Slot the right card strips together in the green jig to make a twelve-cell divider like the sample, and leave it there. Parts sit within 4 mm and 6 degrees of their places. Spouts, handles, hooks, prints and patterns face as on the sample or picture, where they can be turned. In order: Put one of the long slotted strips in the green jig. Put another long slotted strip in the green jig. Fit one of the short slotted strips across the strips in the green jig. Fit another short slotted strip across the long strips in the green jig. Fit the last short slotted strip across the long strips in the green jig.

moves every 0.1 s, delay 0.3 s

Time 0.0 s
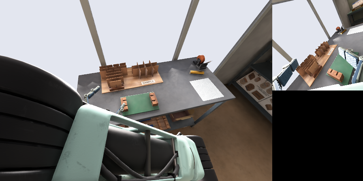C553 R471613325544516589584529454138e477522256

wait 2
B499502499
B498505499
B497508499
B496510498
B495512497
B495514497
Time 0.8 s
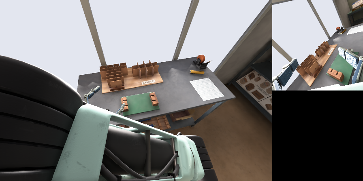C553 R471613325544516589584529454138e477522256

B494517496
B493519496
B492521496
B491523495
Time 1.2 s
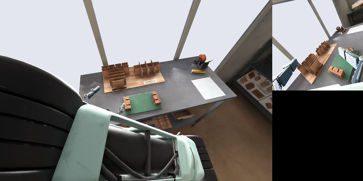C553 R471613325544516589584529454138e477522256

B491524494
B490526494
B489529494
B489530494
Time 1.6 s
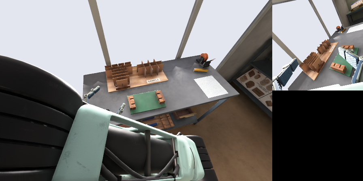C553 R471613325544516589584529454138e477522256

B488531493
B487532492
B487534492
B487536492
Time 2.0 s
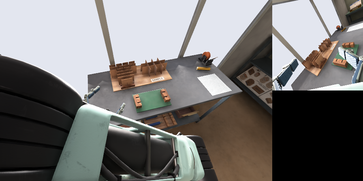C553 R471613325544516589584529454138e478522256

B486537492
B486538492
B486538492
B485538492
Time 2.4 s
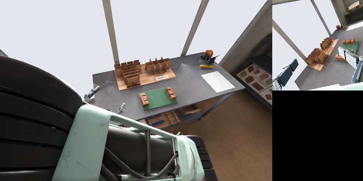C553 R471613325544516589584529454138e477522255

B485539491
B485540491
B485540491
B485540492
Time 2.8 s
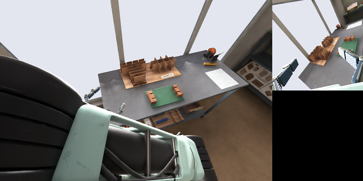C553 R471613325544516589584529454138e476522256

B485540492
B485540491
B485539491
B486538491
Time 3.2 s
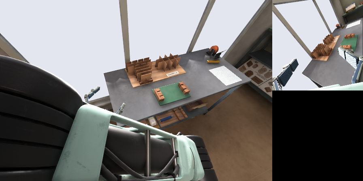C553 R471613325544516589584529454138e479522256

B486538492
B486538492
B486537492
B486535492
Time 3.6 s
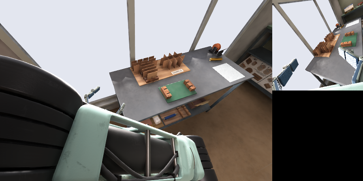C553 R471613325544516589584529454138e477522256

B487534492
B488533493
B488532493
B488530494
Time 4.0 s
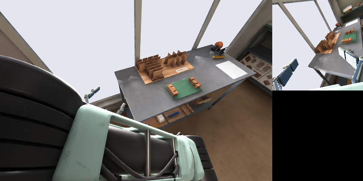C553 R471613325544516589584529454138e477522256

B489528494
B490526494
B491524494
B492523495
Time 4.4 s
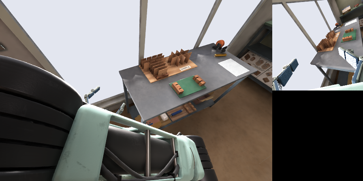C553 R471613325544516589584529454138e478522256

B492521496
B493519496
B493517496
B494514497
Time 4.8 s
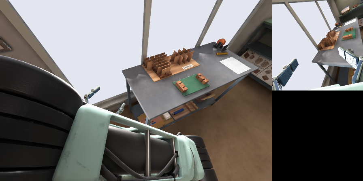C553 R471613325544516589584529454138e477522256

B495512497
B497510498
B498507498
B498505499
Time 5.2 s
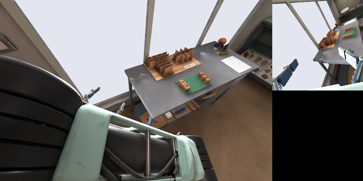C553 R471613325544516589584529454138e477522256

hold
B500502499
B501505496
B503511492
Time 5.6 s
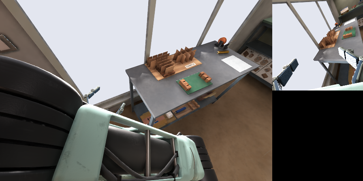C553 R471613325544516589584529454138e477522256

B504517487
B505522483
B506526480
B508530477
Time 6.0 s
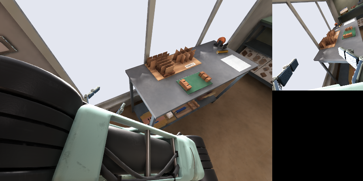C553 R471613325544516589584529454138e477522255

B508533475
B508534474
B509535473
B509535473
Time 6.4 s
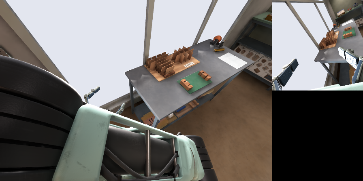C553 R471613325544516589584529454138e478522254

B508534474
B508532475
B508529478
B506525481
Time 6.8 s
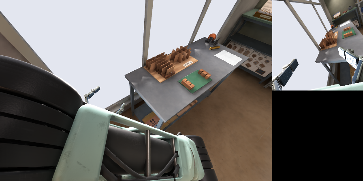C553 R471613325544516589584529454138e477522256

B505520484
B504515488
B502510492
hold
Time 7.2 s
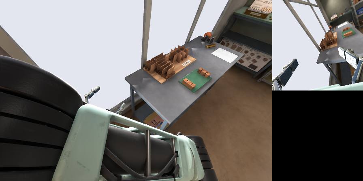C553 R471613325544516589584529453138e477522256

hold
hold
hold
hold
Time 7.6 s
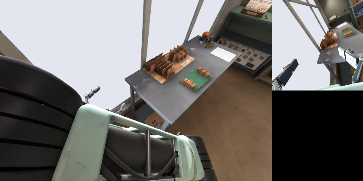C553 R471613325544516589584529453138e477522256

R507500510499501500460
R515501522497502500460
R522501533496502500460
R525501539496502501460
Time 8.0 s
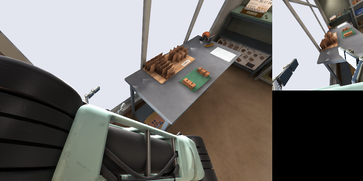C553 R472613326544516588584529453138e477521257

R528502542495503501460
R529502543494503500460
R528502542495502500460
R528503543495502501460
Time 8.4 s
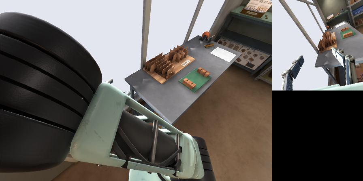C553 R483614343548522585581526448089e482518265

R529505543495503501460
R529506543495503501471
R528507543494502500500
R528508543494502500500e504505522
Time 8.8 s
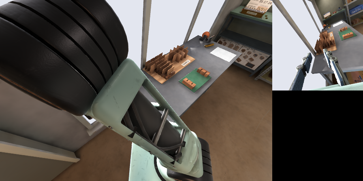C553 R495615361551529581579522442031e486516275

R528508543495503501500
R527509542495503501500
R527510542495502501500
R528511543495502500500
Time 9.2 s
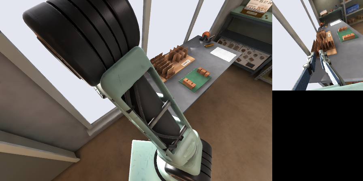C553 R506618378554535576576518438016e488518283

R527511543495502500500
R528512543495502501500
R528513542495502501500
R527513542496502501500
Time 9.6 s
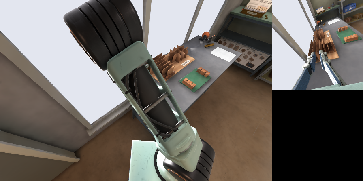C553 R518623396558541571573513433016e490522295

R525514541496502501500
R525514541495502500500
R526515541495502500500
R526516541495502501500
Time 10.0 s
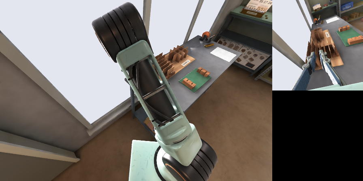C553 R532629417560547564570508429016e495532312

R525516540496502501500
R523515537496502501500
R519513530497501500500
R514509522498501500500
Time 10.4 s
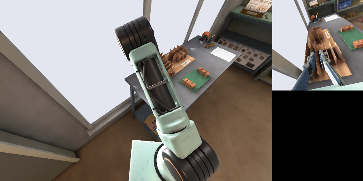C553 R542635432563552558567503426016e501540323

R506504511
hold
hold
hold
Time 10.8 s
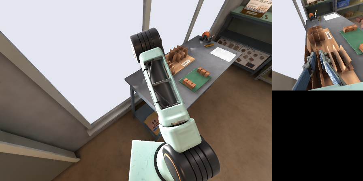C553 R550640444564554554564500424016e510551334

hold
hold
R497509501
R494519501
R493526501
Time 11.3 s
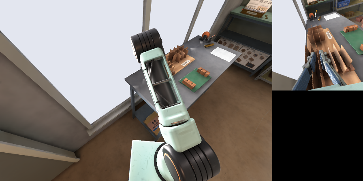C553 R550640444564554555565500424016e510551334

R495527501
R500527503
R504525505
R506522505
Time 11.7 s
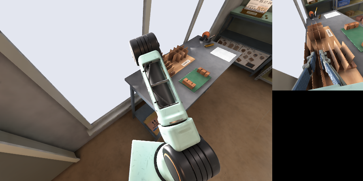C553 R548647445564554554565500424016e509556336

R505517504
R502510502
hold
hold
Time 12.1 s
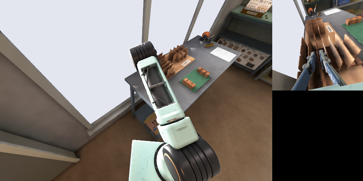C553 R549659447564554554565500424016e509567340

R500500500500499500484
R500500500
hold
hold
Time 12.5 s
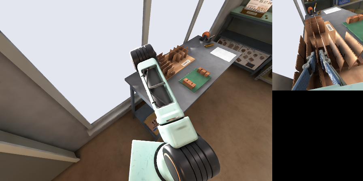C553 R550660447564554555565500424016e509568340

hold
hold
hold
hold
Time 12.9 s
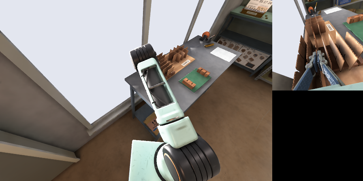C553 R549660447564554555565500424002e508567340

R500487500
R500472500
R500458499
R502452499
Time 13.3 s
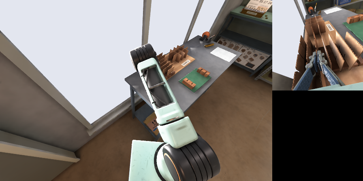C553 R549660447564554555565500424001e509567340

R509450496499501501500
R519455491
R532471484
R543487478
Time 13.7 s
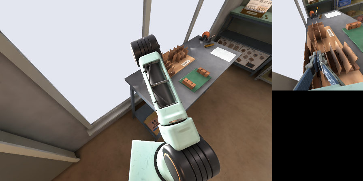C553 R550644447563554555566500425001e510555336

R549496476500501500500
R549499476499501501500
R548502476
R549503475499501500500
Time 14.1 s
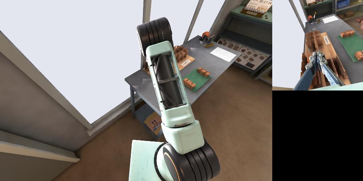C553 R565630439563555555565500424001e517539329

R548505475499501500500
R547506476499501501500
R548508477
R548510476e516502504
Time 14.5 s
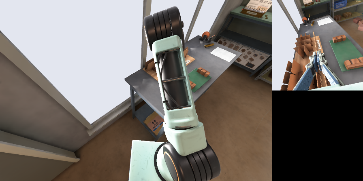C553 R587631428563556553565500424001e521535328

R547513476499501500500e531498503
R546515476e545495501
R545517478500501501500e549496499
R542517480500500501500e548499498
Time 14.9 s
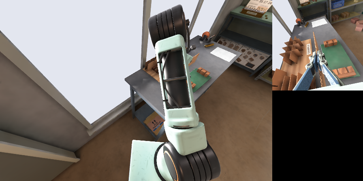C553 R605634419563557552564500423001e525535329

R533514483e537501497
R523509488
R512505494
R504501498
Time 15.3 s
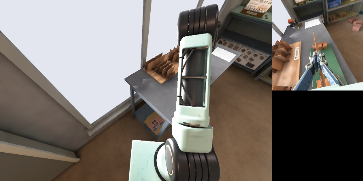C553 R627643408563558551563500422001e548535328

hold
hold
R501506503
R501512505500501501500
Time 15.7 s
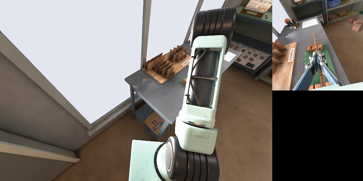C553 R631644406563558551563500422001e552535328

R500514503
R500512501
R502508501
R502507502500500499500
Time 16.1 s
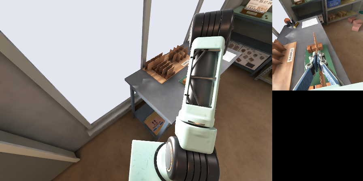C553 R631648407563559551562500422001e552538330

R500508501501500498500
R498509499502500497500
R499513499502499498500
R498516500502500499500
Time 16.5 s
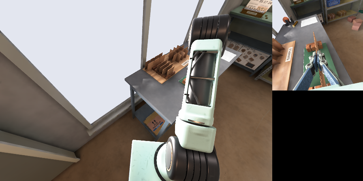C553 R632651408564558551562500422001e553541332

R498514500
R499513500
R499510501
R499507501
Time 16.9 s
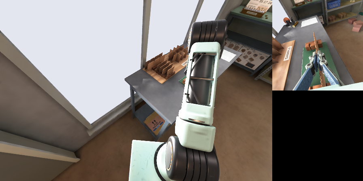C553 R631656407565555552562500422001e555544334

R499504501
hold
hold
R499504501500500501511
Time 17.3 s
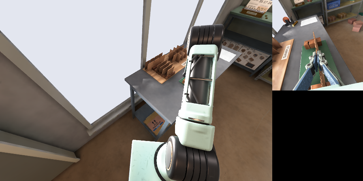C553 R632660407566554552562500422001e556547335

hold
hold
hold
hold
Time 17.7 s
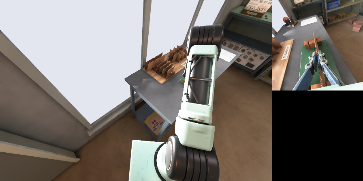C553 R631661407565555552562500422015e556548335

hold
hold
hold
hold
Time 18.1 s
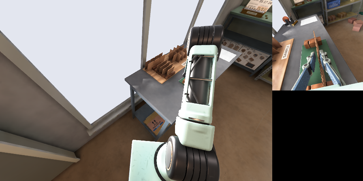C553 R631661407565555552562500422017e556548335

hold
R500487500
R498472500
R490463504
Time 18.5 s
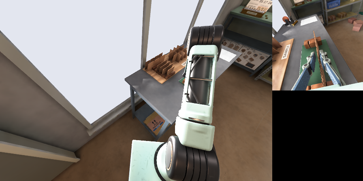C553 R631661407565555552562500422017e556547335

R480462510
R467474518
R456487523500499499500e457500504
R451495526
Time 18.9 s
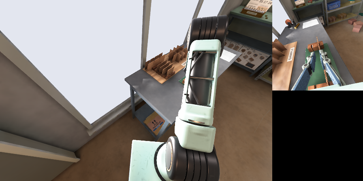C553 R627647409565555553562501422017e550538331

R451496526
R451497526500500500500
R450498526
R451498526
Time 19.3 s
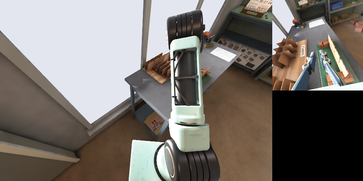C553 R609643419565554553563500423017e536538332

R450500525
R452501525500499501500
R452502525
R451503525499499501500
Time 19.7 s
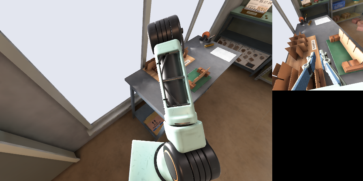C553 R587642430565554553563500423017e523542333

R450504526
R452505526
R452507526500499501500
R452508525
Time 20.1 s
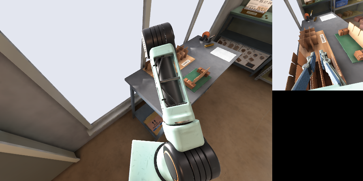C553 R563643442564556553564500423017e518549336

R456507523500499501500
R463506520
R473504515500499501500
R486502507
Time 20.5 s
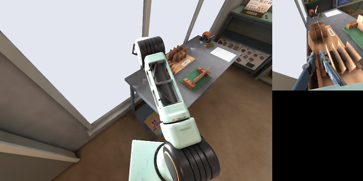C553 R545646452563557553564500424017e514559339

hold
hold
hold
R502508503
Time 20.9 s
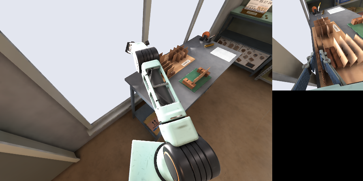C553 R535647456562558553565500424017e512571342

R504516505
R506521506500500499500
R506521506
R505520505
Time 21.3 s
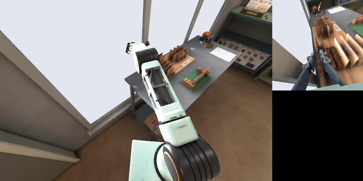C553 R536651457562558553565500424017e512574342

R504516504
R502509502
hold
hold
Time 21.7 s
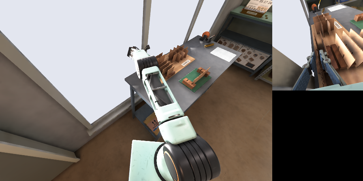C553 R538658459562557553565500424017e513582343

R500500500500499500483
hold
hold
hold
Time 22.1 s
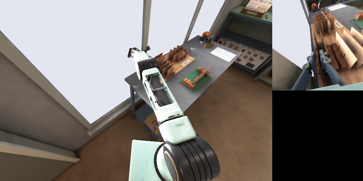C553 R539660460562557554566500424017e514584344

hold
hold
R500486500
R500471500
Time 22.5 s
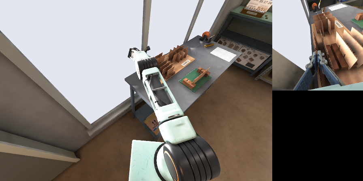C553 R539660460562557554566500425002e514584344

R500457499
R502451499
R510450495
R520455489499501501500
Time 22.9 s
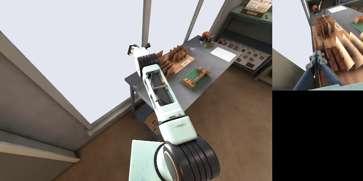C553 R539649460562557554566500425001e514575343

R534471482e518454489
R544487477
R549496475499501500500
R549497474499502501500
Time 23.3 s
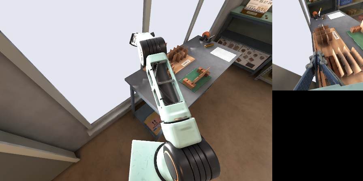C553 R547630455561558554566500425001e518555339

R549499474
R550501474
R549501474499501501500
R549501474
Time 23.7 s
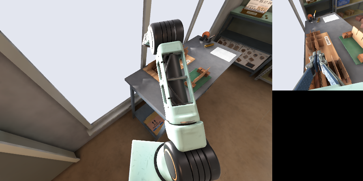C553 R568629444562559553565500424001e526541333

R549501474
R549503474499501500500
R548504474
R548504475499502501500
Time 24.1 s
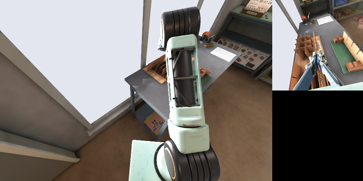C553 R590629433561560552564501423001e532534329

R547504475
R545505476e515498498
R536505480499500500500e514499499
R526503486e511499499
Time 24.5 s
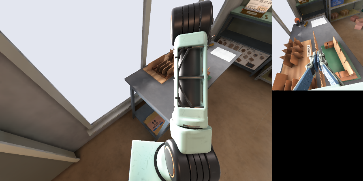C553 R611631422562561550563500422001e538532327

R514502492e506500500
hold
hold
hold
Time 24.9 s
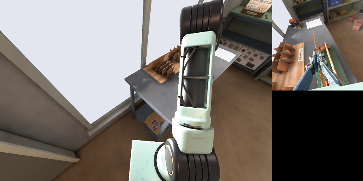C553 R623633415561561550563500422001e543531327

R501511502
R503524503
R504531504
R504530503
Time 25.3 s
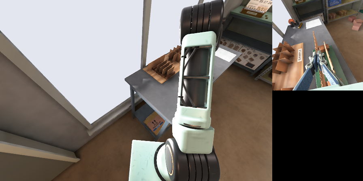C553 R623633416562561549563500422001e543531327

R502525502
R501519501
R502512501
R502507502501500500500
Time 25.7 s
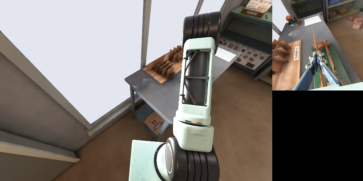C553 R625647417562561549562500422001e548540332

R501507501502500499500
R501510501502499498500
R500513501502499498500
R500515501502500498500
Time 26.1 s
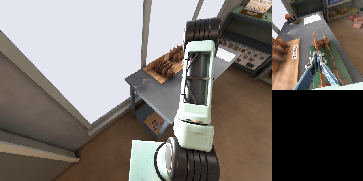C553 R625651417562561550562500422001e550542334

R500516502
R500514502
R501511502
R501508502
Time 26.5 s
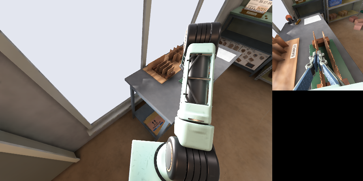C553 R625656416564557551563500422001e553545335

hold
hold
R500504502
R500502502500500500511
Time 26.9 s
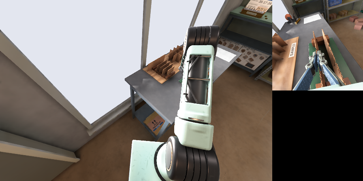C553 R625659417564557551563500422001e554548337

hold
hold
hold
hold
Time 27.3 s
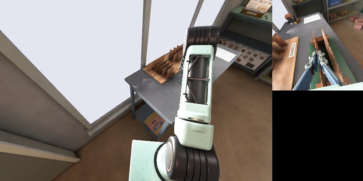C553 R624660417564557551562500422009e553548336

hold
hold
R500488500
R500475500
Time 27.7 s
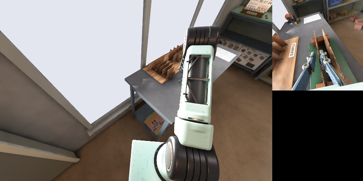C553 R625660417564557551563500422017e554548336

R500463500
R500460499
R501463499
R500474499
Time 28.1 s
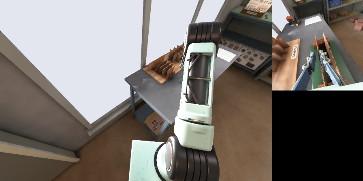C553 R624650417564557552563500422017e551542333

R500487500
hold
R500500501
hold
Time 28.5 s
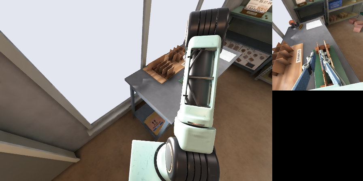C553 R625638416564557551563500422017e548535329

hold
R500500500 B500499500
B499495500
B497487500
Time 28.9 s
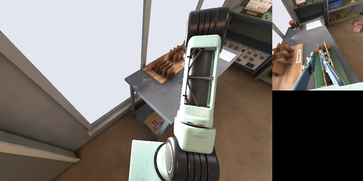C553 R625638417564557551563500422017e548535329

B495479500
B493473500
B493471501
B493471501
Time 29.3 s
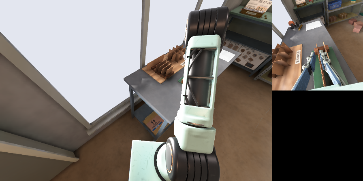C553 R625638417564557551563500422017e547535329

B494474500
B495479500
B496486500
B498494500
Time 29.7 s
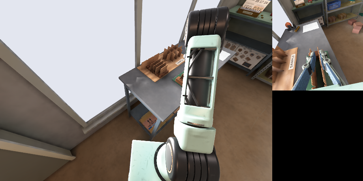C553 R625638417564557551563500422017e546535329

B501495500
B503489500
B505480500
B505474500
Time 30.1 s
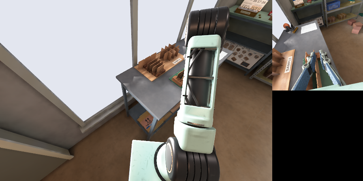C553 R625638417564557552563500422017e549535329

B506471501
B505472501
B505476500
B503483500
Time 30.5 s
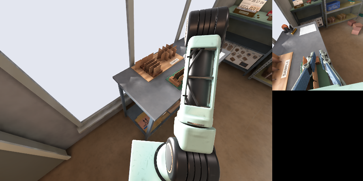C553 R625638417564557551563500422017e548535329

B502492500
hold
hold
hold
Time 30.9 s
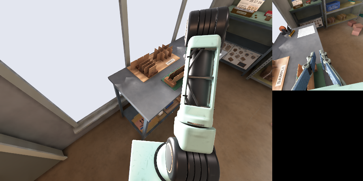C553 R624639417564557551563500422017e547535329

hold
hold
R488499503
R475497507
R463495511499500501500
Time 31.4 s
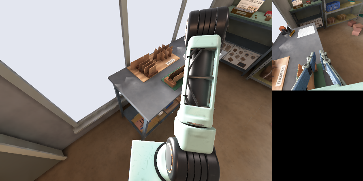C553 R625638417564557551563500422017e548535329

R457495513
R452496515499499501500
R450497514499499501500
R451497514499500501500
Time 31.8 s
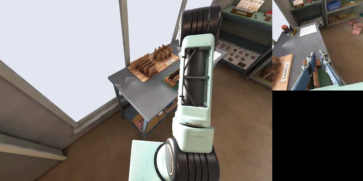C553 R613637420563558551563500422017e539534329

R451498515499500501500
R451499515499500502500
R451500514
R450501515499499501500
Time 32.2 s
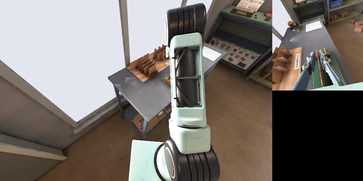C553 R591635426562560551563500423017e531534328

R450502515499499501500
R451502515499499501500
R451504514499499501500
R451505515
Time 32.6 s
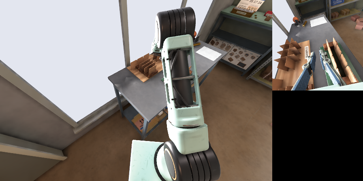C553 R569635433561562550564500423017e525537330

R452506515499500502500
R451508515
R453508514500499501500
R453509513500499501500
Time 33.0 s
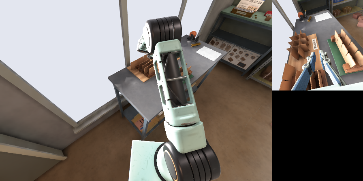C553 R550637438560563550564499423017e520542332

R456508513499499501500
R465508511
R476506507
R487502504
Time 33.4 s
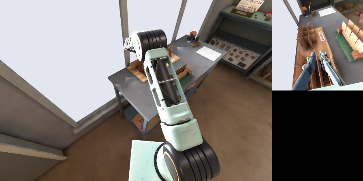C553 R529640444558565549564500423017e512553336

R496500502501500501500
hold
hold
R501508501
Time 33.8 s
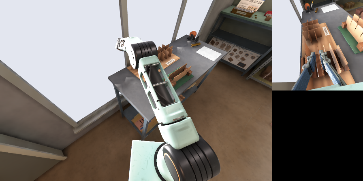C553 R518643447558566549565499424017e508562338

R503517502
R505524503
R505524503
R504522502
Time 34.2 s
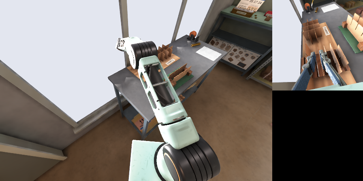C553 R518645448557566549565500424017e507565339

R502518502
R501509502
hold
hold
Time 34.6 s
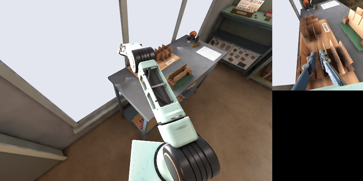C553 R520655448558566549565500424017e507571340

R500500500500500500483
hold
hold
hold
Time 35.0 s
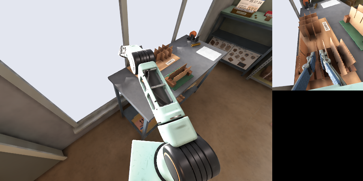C553 R520656449557566549565500424017e508572340

hold
hold
hold
hold
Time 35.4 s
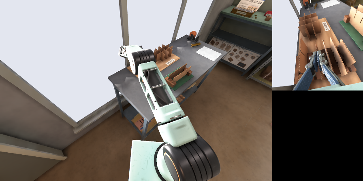C553 R520657449557566549565500424002e508572340

R500487500
R500472500
R500457499
R502451499499499500500
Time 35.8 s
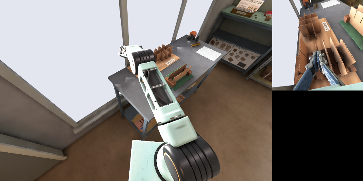C553 R520655449558565549565500424001e508571340

R509451500499496500500e515461491
R519456501500492500500e522455488
R529470502501487500500e526454485
R536485502501483499500e529459485
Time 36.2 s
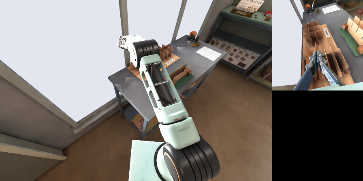C553 R522635449556566551567500426001e511556337

R540495502501482499500
R539498501501482499500
R537498499500482500500
R536499498500482500500
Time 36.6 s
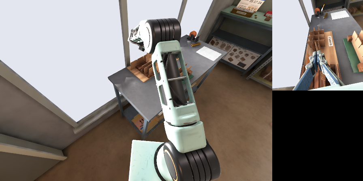C553 R534626450545564562581500441001e520542332

R530499497500485500500
R524500497500487500500
R521500497500489500500e519495496
R523503495500489500500e544496495
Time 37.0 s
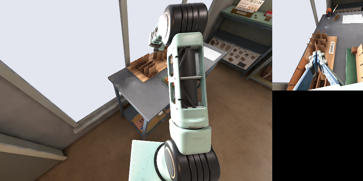C553 R551625449526564573594500466001e533531326

R526502495500487500500e563498492
R528499495500486500500
R531499494500484500500
R533500492500482500500
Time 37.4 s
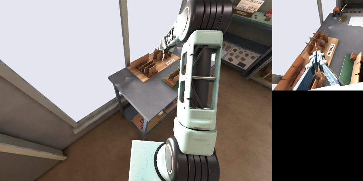C553 R560626447515564576598500481001e542529324

R537501489500481500500
R536502488500481501500e552518482
R536503487500481500500e539518487
R535504485500481500500e528517492
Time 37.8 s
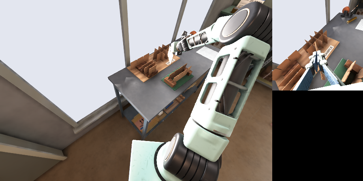C553 R575626443493564576600500509001e576533317

R534504483500482500500e522518496
R534505482499482500500e518520501
R533505482499482500500e515524505
R531506482499482499500e512527508
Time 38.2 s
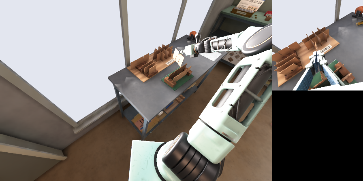C553 R591627437472564571593500536001e590540312

R525505484499486499500e509524508
R517503489499490500500e505520508
R509501494499494500500
hold
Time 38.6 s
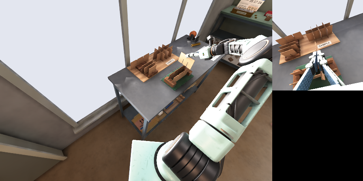C553 R603629430457565562582500557001e595548314

hold
R499500500
R499501500
R497505502
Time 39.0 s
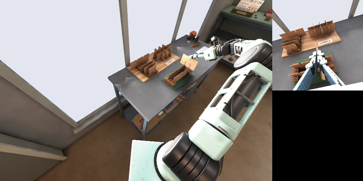C553 R607630428453566558578500563001e596554317

R494511504
R494515503
R498517501501500500500
R500522500
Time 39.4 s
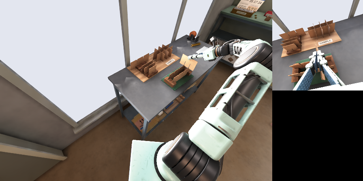C553 R606631428453566558578500563001e596555317

R501528500
R500532501
R499534501
R499530501
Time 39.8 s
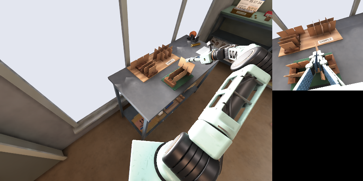C553 R605639429453565559578500563001e597558318

R498526501
R497522501
R498519501
R498513501
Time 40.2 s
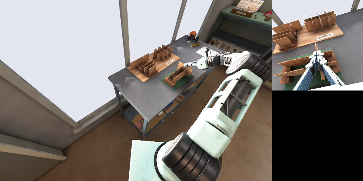C553 R606651429453565559578500563001e598565320

hold
R497508501
hold
R497507501
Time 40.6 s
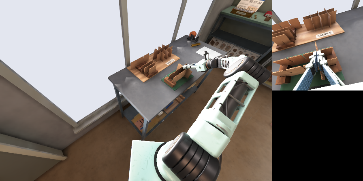C553 R606655429453565560578499563001e599569321

R497505501
R497503501498500500511
R497502501
hold
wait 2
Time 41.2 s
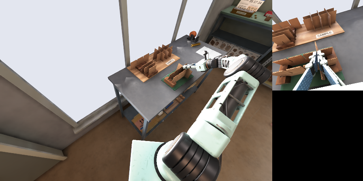C553 R605656429453565559578500563007e599569321

hold
R500487500
R498474501e499482493
R490467502500506500500e495465491
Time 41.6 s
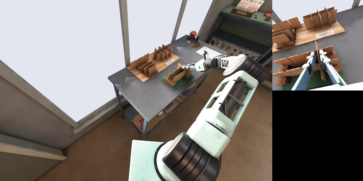C553 R605656429453566559578501563017e598569321

R480472504499512500500e486452490
R470481505498515499500e481453492
R467490506497517499500
R468496505497518499500
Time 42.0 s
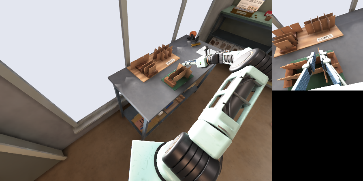C553 R602645429456566561582501557017e597560318

R467496506498518499500
R467497506498518499500
R468498505498518499500
R468498505499518500500
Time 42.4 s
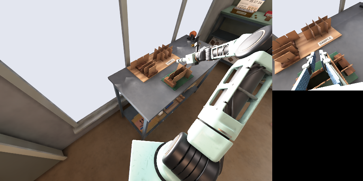C553 R586641432477569569595501531017e586540316

R467498506499518500500
R468500506499518500500
R466500506500518500500
R467501505500518500500
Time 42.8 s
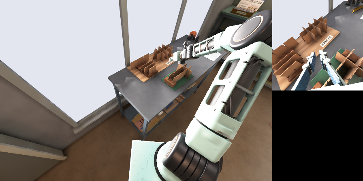C553 R572640434496571571600501504017e576534318

R468502505500518500500
R466502506500518499500
R467503506501518499500
R467504505501518499500
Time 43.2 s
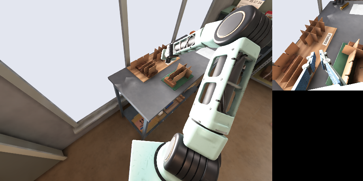C553 R559640436513571569598501480017e569534322

R467505505501518499500
R467505505502518499500
R467506505502518499500
R467506505502518499500
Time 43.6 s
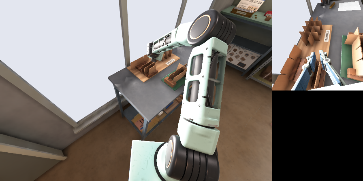C553 R543642439535570562587500451017e551540332

R470506505502516499500
R475506503501513499500
R483504502501509499500
R492502501501505499500
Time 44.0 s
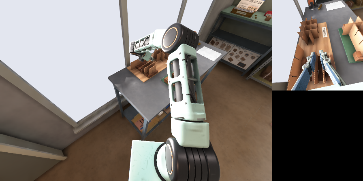C553 R528645441551568552571500430017e534553340

R497500501
hold
hold
R502510502
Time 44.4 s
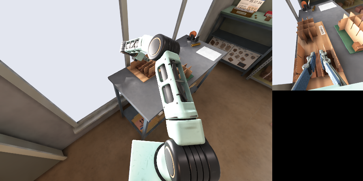C553 R524646441557567548564500424017e527559341

R503521503
R503525504
R502522503
R502512502e503509502
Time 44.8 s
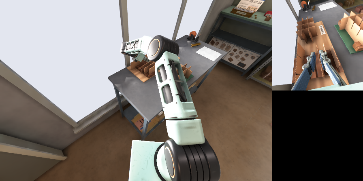C553 R524650442557567548565500424017e526562342

hold
hold
R499500499500500500483
hold
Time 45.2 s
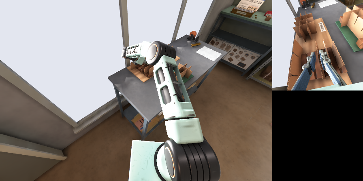C553 R525656443557567548565500424017e526566344

hold
hold
hold
hold
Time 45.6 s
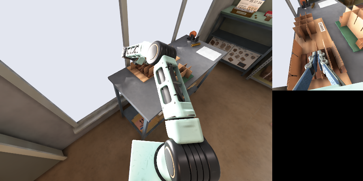C553 R525656443557567548565500424002e526566344

hold
hold
R500487500
R500473500
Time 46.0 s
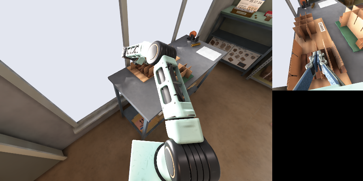C553 R525656443557567548565500424001e526566344

R500458500
R501452499500499501500
R508451497500496500500e517464487
R516455496500491500500e527460484
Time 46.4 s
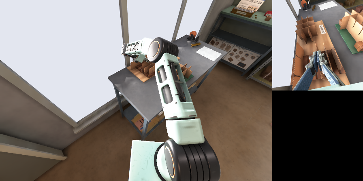C553 R525648443556567548565500424001e527563343

R522470494499487500500
R527485492499483500500
R529496492500482500500
R529499491500482500500
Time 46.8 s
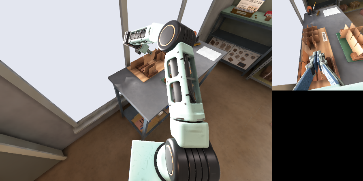C553 R531627441550567555574500433001e538542335

R529499490500482500500
R528499490499482500500e532482477
R528500491499482500500
R528501491500481500500
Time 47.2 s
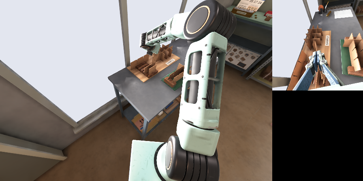C553 R542626438535567566588500453001e549532327

R529501490500481500500
R529501490500482500500
R528502490499482500500
R528502491499482500500
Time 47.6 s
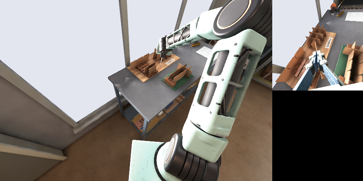C553 R556626433513567573599500483001e565524314

R529502490500482500500
R529502490500481500500
R529502491500481501500
R529503491500482501500
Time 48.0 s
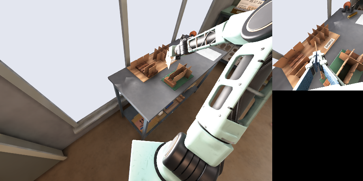C553 R568626429493567574600500510001e578525307

R528504490500482500500
R528504490500482500500
R527504490500482500500
R526505490500483500500e512520509
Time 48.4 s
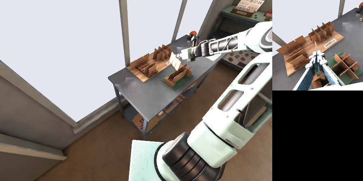C553 R581627424472567569593500538001e588531304

R521504492500487500500e507517510
R514502495500490500500e504513509
R507501497e501507506
hold
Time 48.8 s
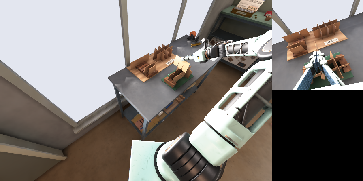C553 R591629421457567561582500557001e594537306

R499500500500500500500
hold
R500501501
R500507500
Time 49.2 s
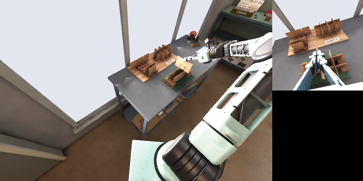C553 R594629420453567558578500563001e595541308

R499514499
R499517500
R500518500
R500523500
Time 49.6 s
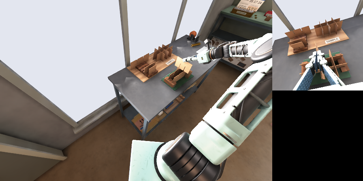C553 R594631419453567558578500563001e595542309

R500528500
R500534500
R500534500
R500529499
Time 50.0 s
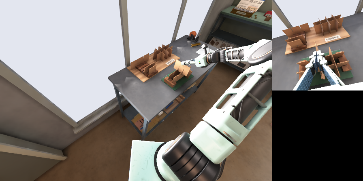C553 R594641420453566558578500563001e598547311

R499529500
R498522501
R498517501e505512502
R498512501e504508501
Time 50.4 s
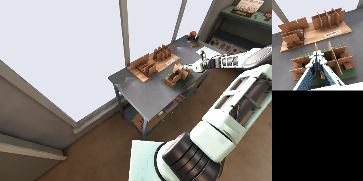C553 R594652419453567558578500563001e600554313

Re501505502
hold
hold
hold
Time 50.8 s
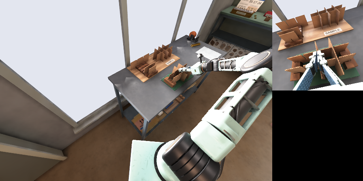C553 R594655420453566559578500563001e601557313

R498505501
R498503501499499499511
R498502501
hold
hold
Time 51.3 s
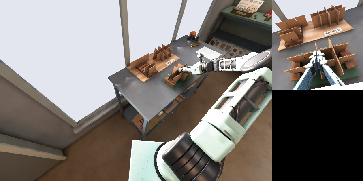C553 R594655419453566558578500563001e601556313

hold
hold
hold
R500487500
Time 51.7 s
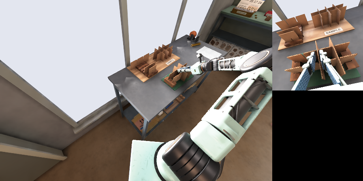C553 R594655419453567558578500563017e600556313

R498474501500502500500
R491468503499506500500
R482471505498511499500
R476480507497515499500
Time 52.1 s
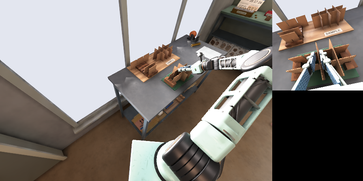C553 R594650420454567558578500562017e599552312

R474490507497517499500
R474497507497518499500
R474497506498518499500
R473496506498518499500
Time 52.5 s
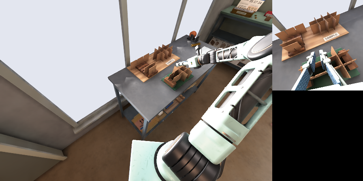C553 R585641422468570564589501545017e590538310

R474497507498518499500
R473498507499518500500
R474499506499518500500
R474499507499518500500e472494513
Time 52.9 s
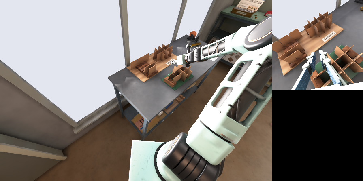C553 R574640425484572567598501522017e583532311

R473500507499518500500
R473501507500518500500
R475502506500518499500
R474503507501518499500
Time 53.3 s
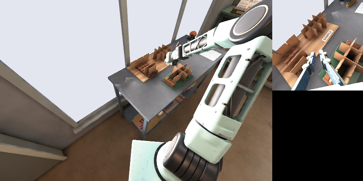C553 R563640427503573568600501494017e573529315

R473504507501518500500
R474504507501518500500
R473505506502518499500
R473506506502518498500e471522521
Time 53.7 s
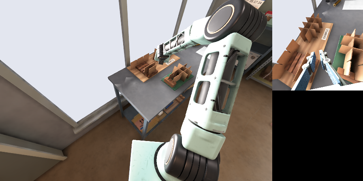C553 R550641430524573564593501464017e558532324

R474506506502518498500e470525521
R474506506502518498500e468527520
R475506506502517498500
R480506505502513499500
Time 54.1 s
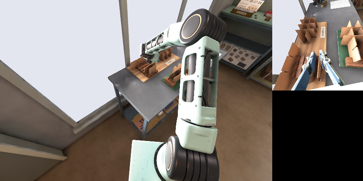C553 R538643433542571556580500440017e545541333

R486504503502509499500
R493501501501505499500
hold
hold
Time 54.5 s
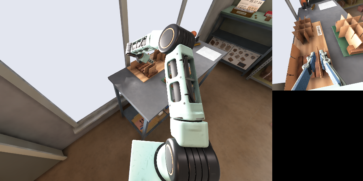C553 R530646435555569548566500425017e533552339

hold
R502511502
R503521504
R503525504
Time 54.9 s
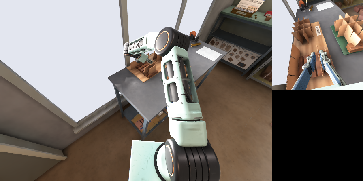C553 R529646435556568547565500424017e532552339

R502521503
R502512502
hold
hold
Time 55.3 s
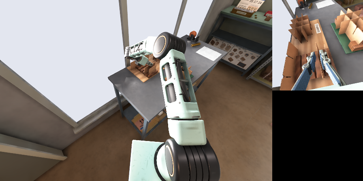C553 R530655436556568547565500424017e531559342

R500500500501500500483
R500500500
hold
hold
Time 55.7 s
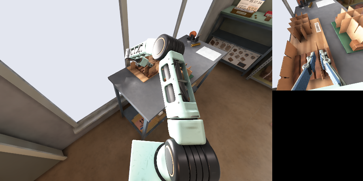C553 R531656437556568548565500424017e531559342

hold
hold
hold
hold
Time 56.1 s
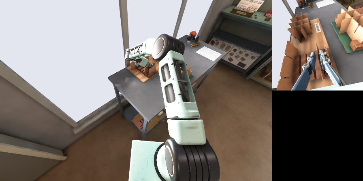C553 R530656437556568548565500424007e531559342

hold
hold
hold
R500500500500500501500
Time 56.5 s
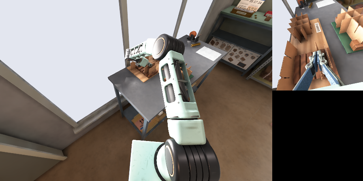C553 R531656436556568548565500424001e531559342

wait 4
R499501500
hold
hold
R499488500
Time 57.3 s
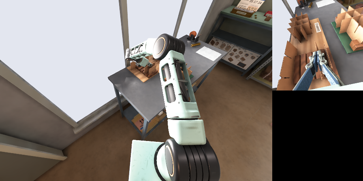C553 R531656436555568548565500424001e531559342

R499473500
R500457501e508477491
R501450500500499500500e510473488
R506450497499496500500e514466483
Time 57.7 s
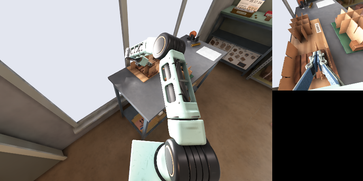C553 R530653436555568548565500424001e531558341

R512454495500491500500e520461479
R518469493500486500500e527462476
R521486491499483500500
R522495490499482500500
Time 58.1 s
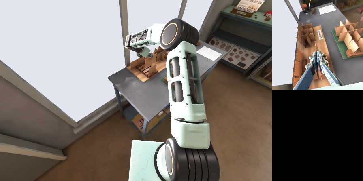C553 R533630435551568552570501429001e538541334

R521498490499482500500
R522499489499482500500
R522500489499482500500
R522500489499482501500
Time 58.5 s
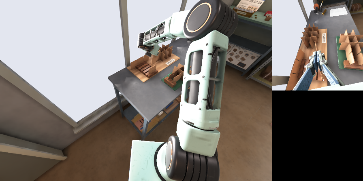C553 R541626432538569562585500447001e548530325

R521500490499482501500
R521500490500482500500
R522501489500482500500
R521502489500482500500
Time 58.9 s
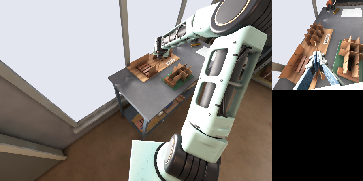C553 R550625427520569569596500472001e558522315

R522502489500481500500
R522502489500481500500
R522502489500481500500
R521503490500482500500
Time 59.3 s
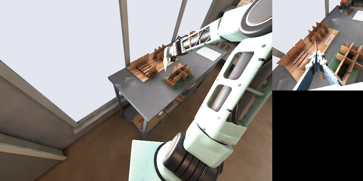C553 R560626422497569572600500503001e573521305

R521504490500482500500
R521504489500482501500
R522504489500482501500
R522504489501483500500e514513501
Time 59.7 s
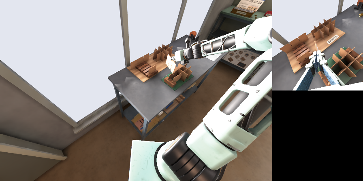C553 R569627418480569569596500528001e583523300

R520505490501483500500e509512505
R515504492500486500500e507511507
R511503494500490500500e504508506
R505501496500495500500
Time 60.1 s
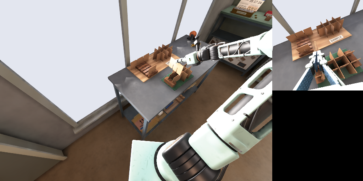C553 R578628413462568562585500553001e591529299

hold
hold
hold
R500507500
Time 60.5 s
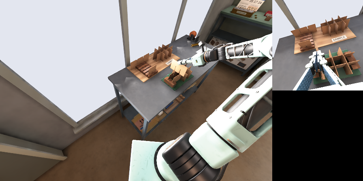C553 R582629411454568557578500563001e593532301

R500515500
R500518500
R501519500500501500500
R500522500
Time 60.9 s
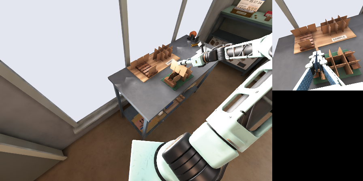C553 R582631411454568557578500563001e593533301

R500529500
R500535500
R500535499
R500530499
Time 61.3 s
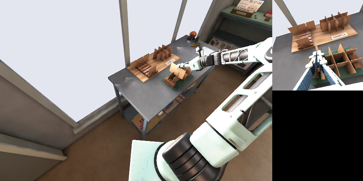C553 R582639411454568558578500562001e596537303

R498529501
R498523501
R498519501
R498513501
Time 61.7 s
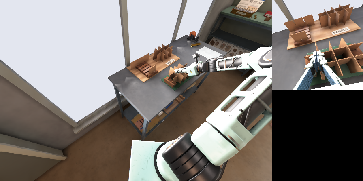C553 R583651411455568557578500562001e600545306

R498509501
hold
hold
R498506501
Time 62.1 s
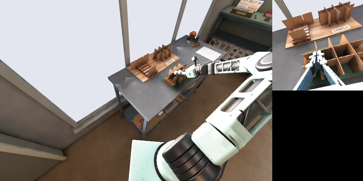C553 R583655411454567558578500562001e602549307

R498503501498500500511
hold
R498502501
R499499501500500499500
R500499500
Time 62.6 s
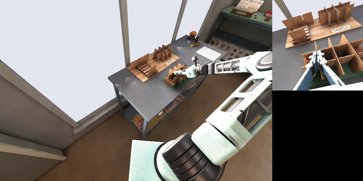C553 R583655410454568557578501562008e602549307

hold
hold
hold
hold
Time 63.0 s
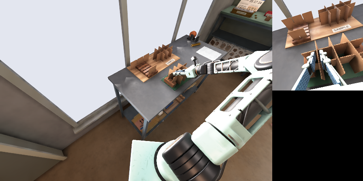C553 R582656411454568557578500562017e601548307

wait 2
R501489500
R501477500500500500540
R501468498500500500540
R503466496500500500540
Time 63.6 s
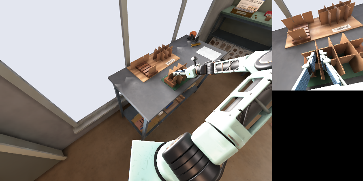C553 R582655410454568557578500562017e601547306

R506468493500500500540
R508472489500499500540
R510475487500499501540
R511476487500500501540
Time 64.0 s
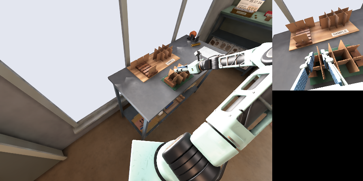C553 R583641409455568557578500562041e596537302

R511477487500500500540
R510477486500500500540
R510480487499500500533e497489487
R508483490
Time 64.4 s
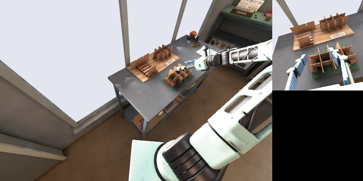C553 R587632405454568557578500562091e595532298

R505490495
hold
hold
hold
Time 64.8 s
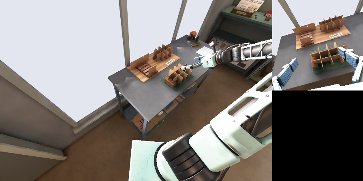C553 R592622399455568557578500562138e592526292

hold
hold
hold
hold
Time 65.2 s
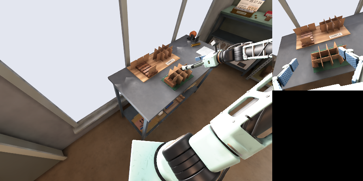C553 R592622399454568557578500562138e593526292

hold
hold
hold
hold
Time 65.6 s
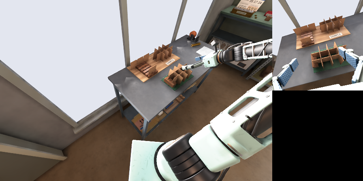C553 R592622399454568557578500562138e593526292

hold
hold
hold
hold
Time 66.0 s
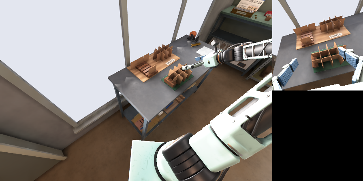C553 R592622399454568557578500562138e593526292

done
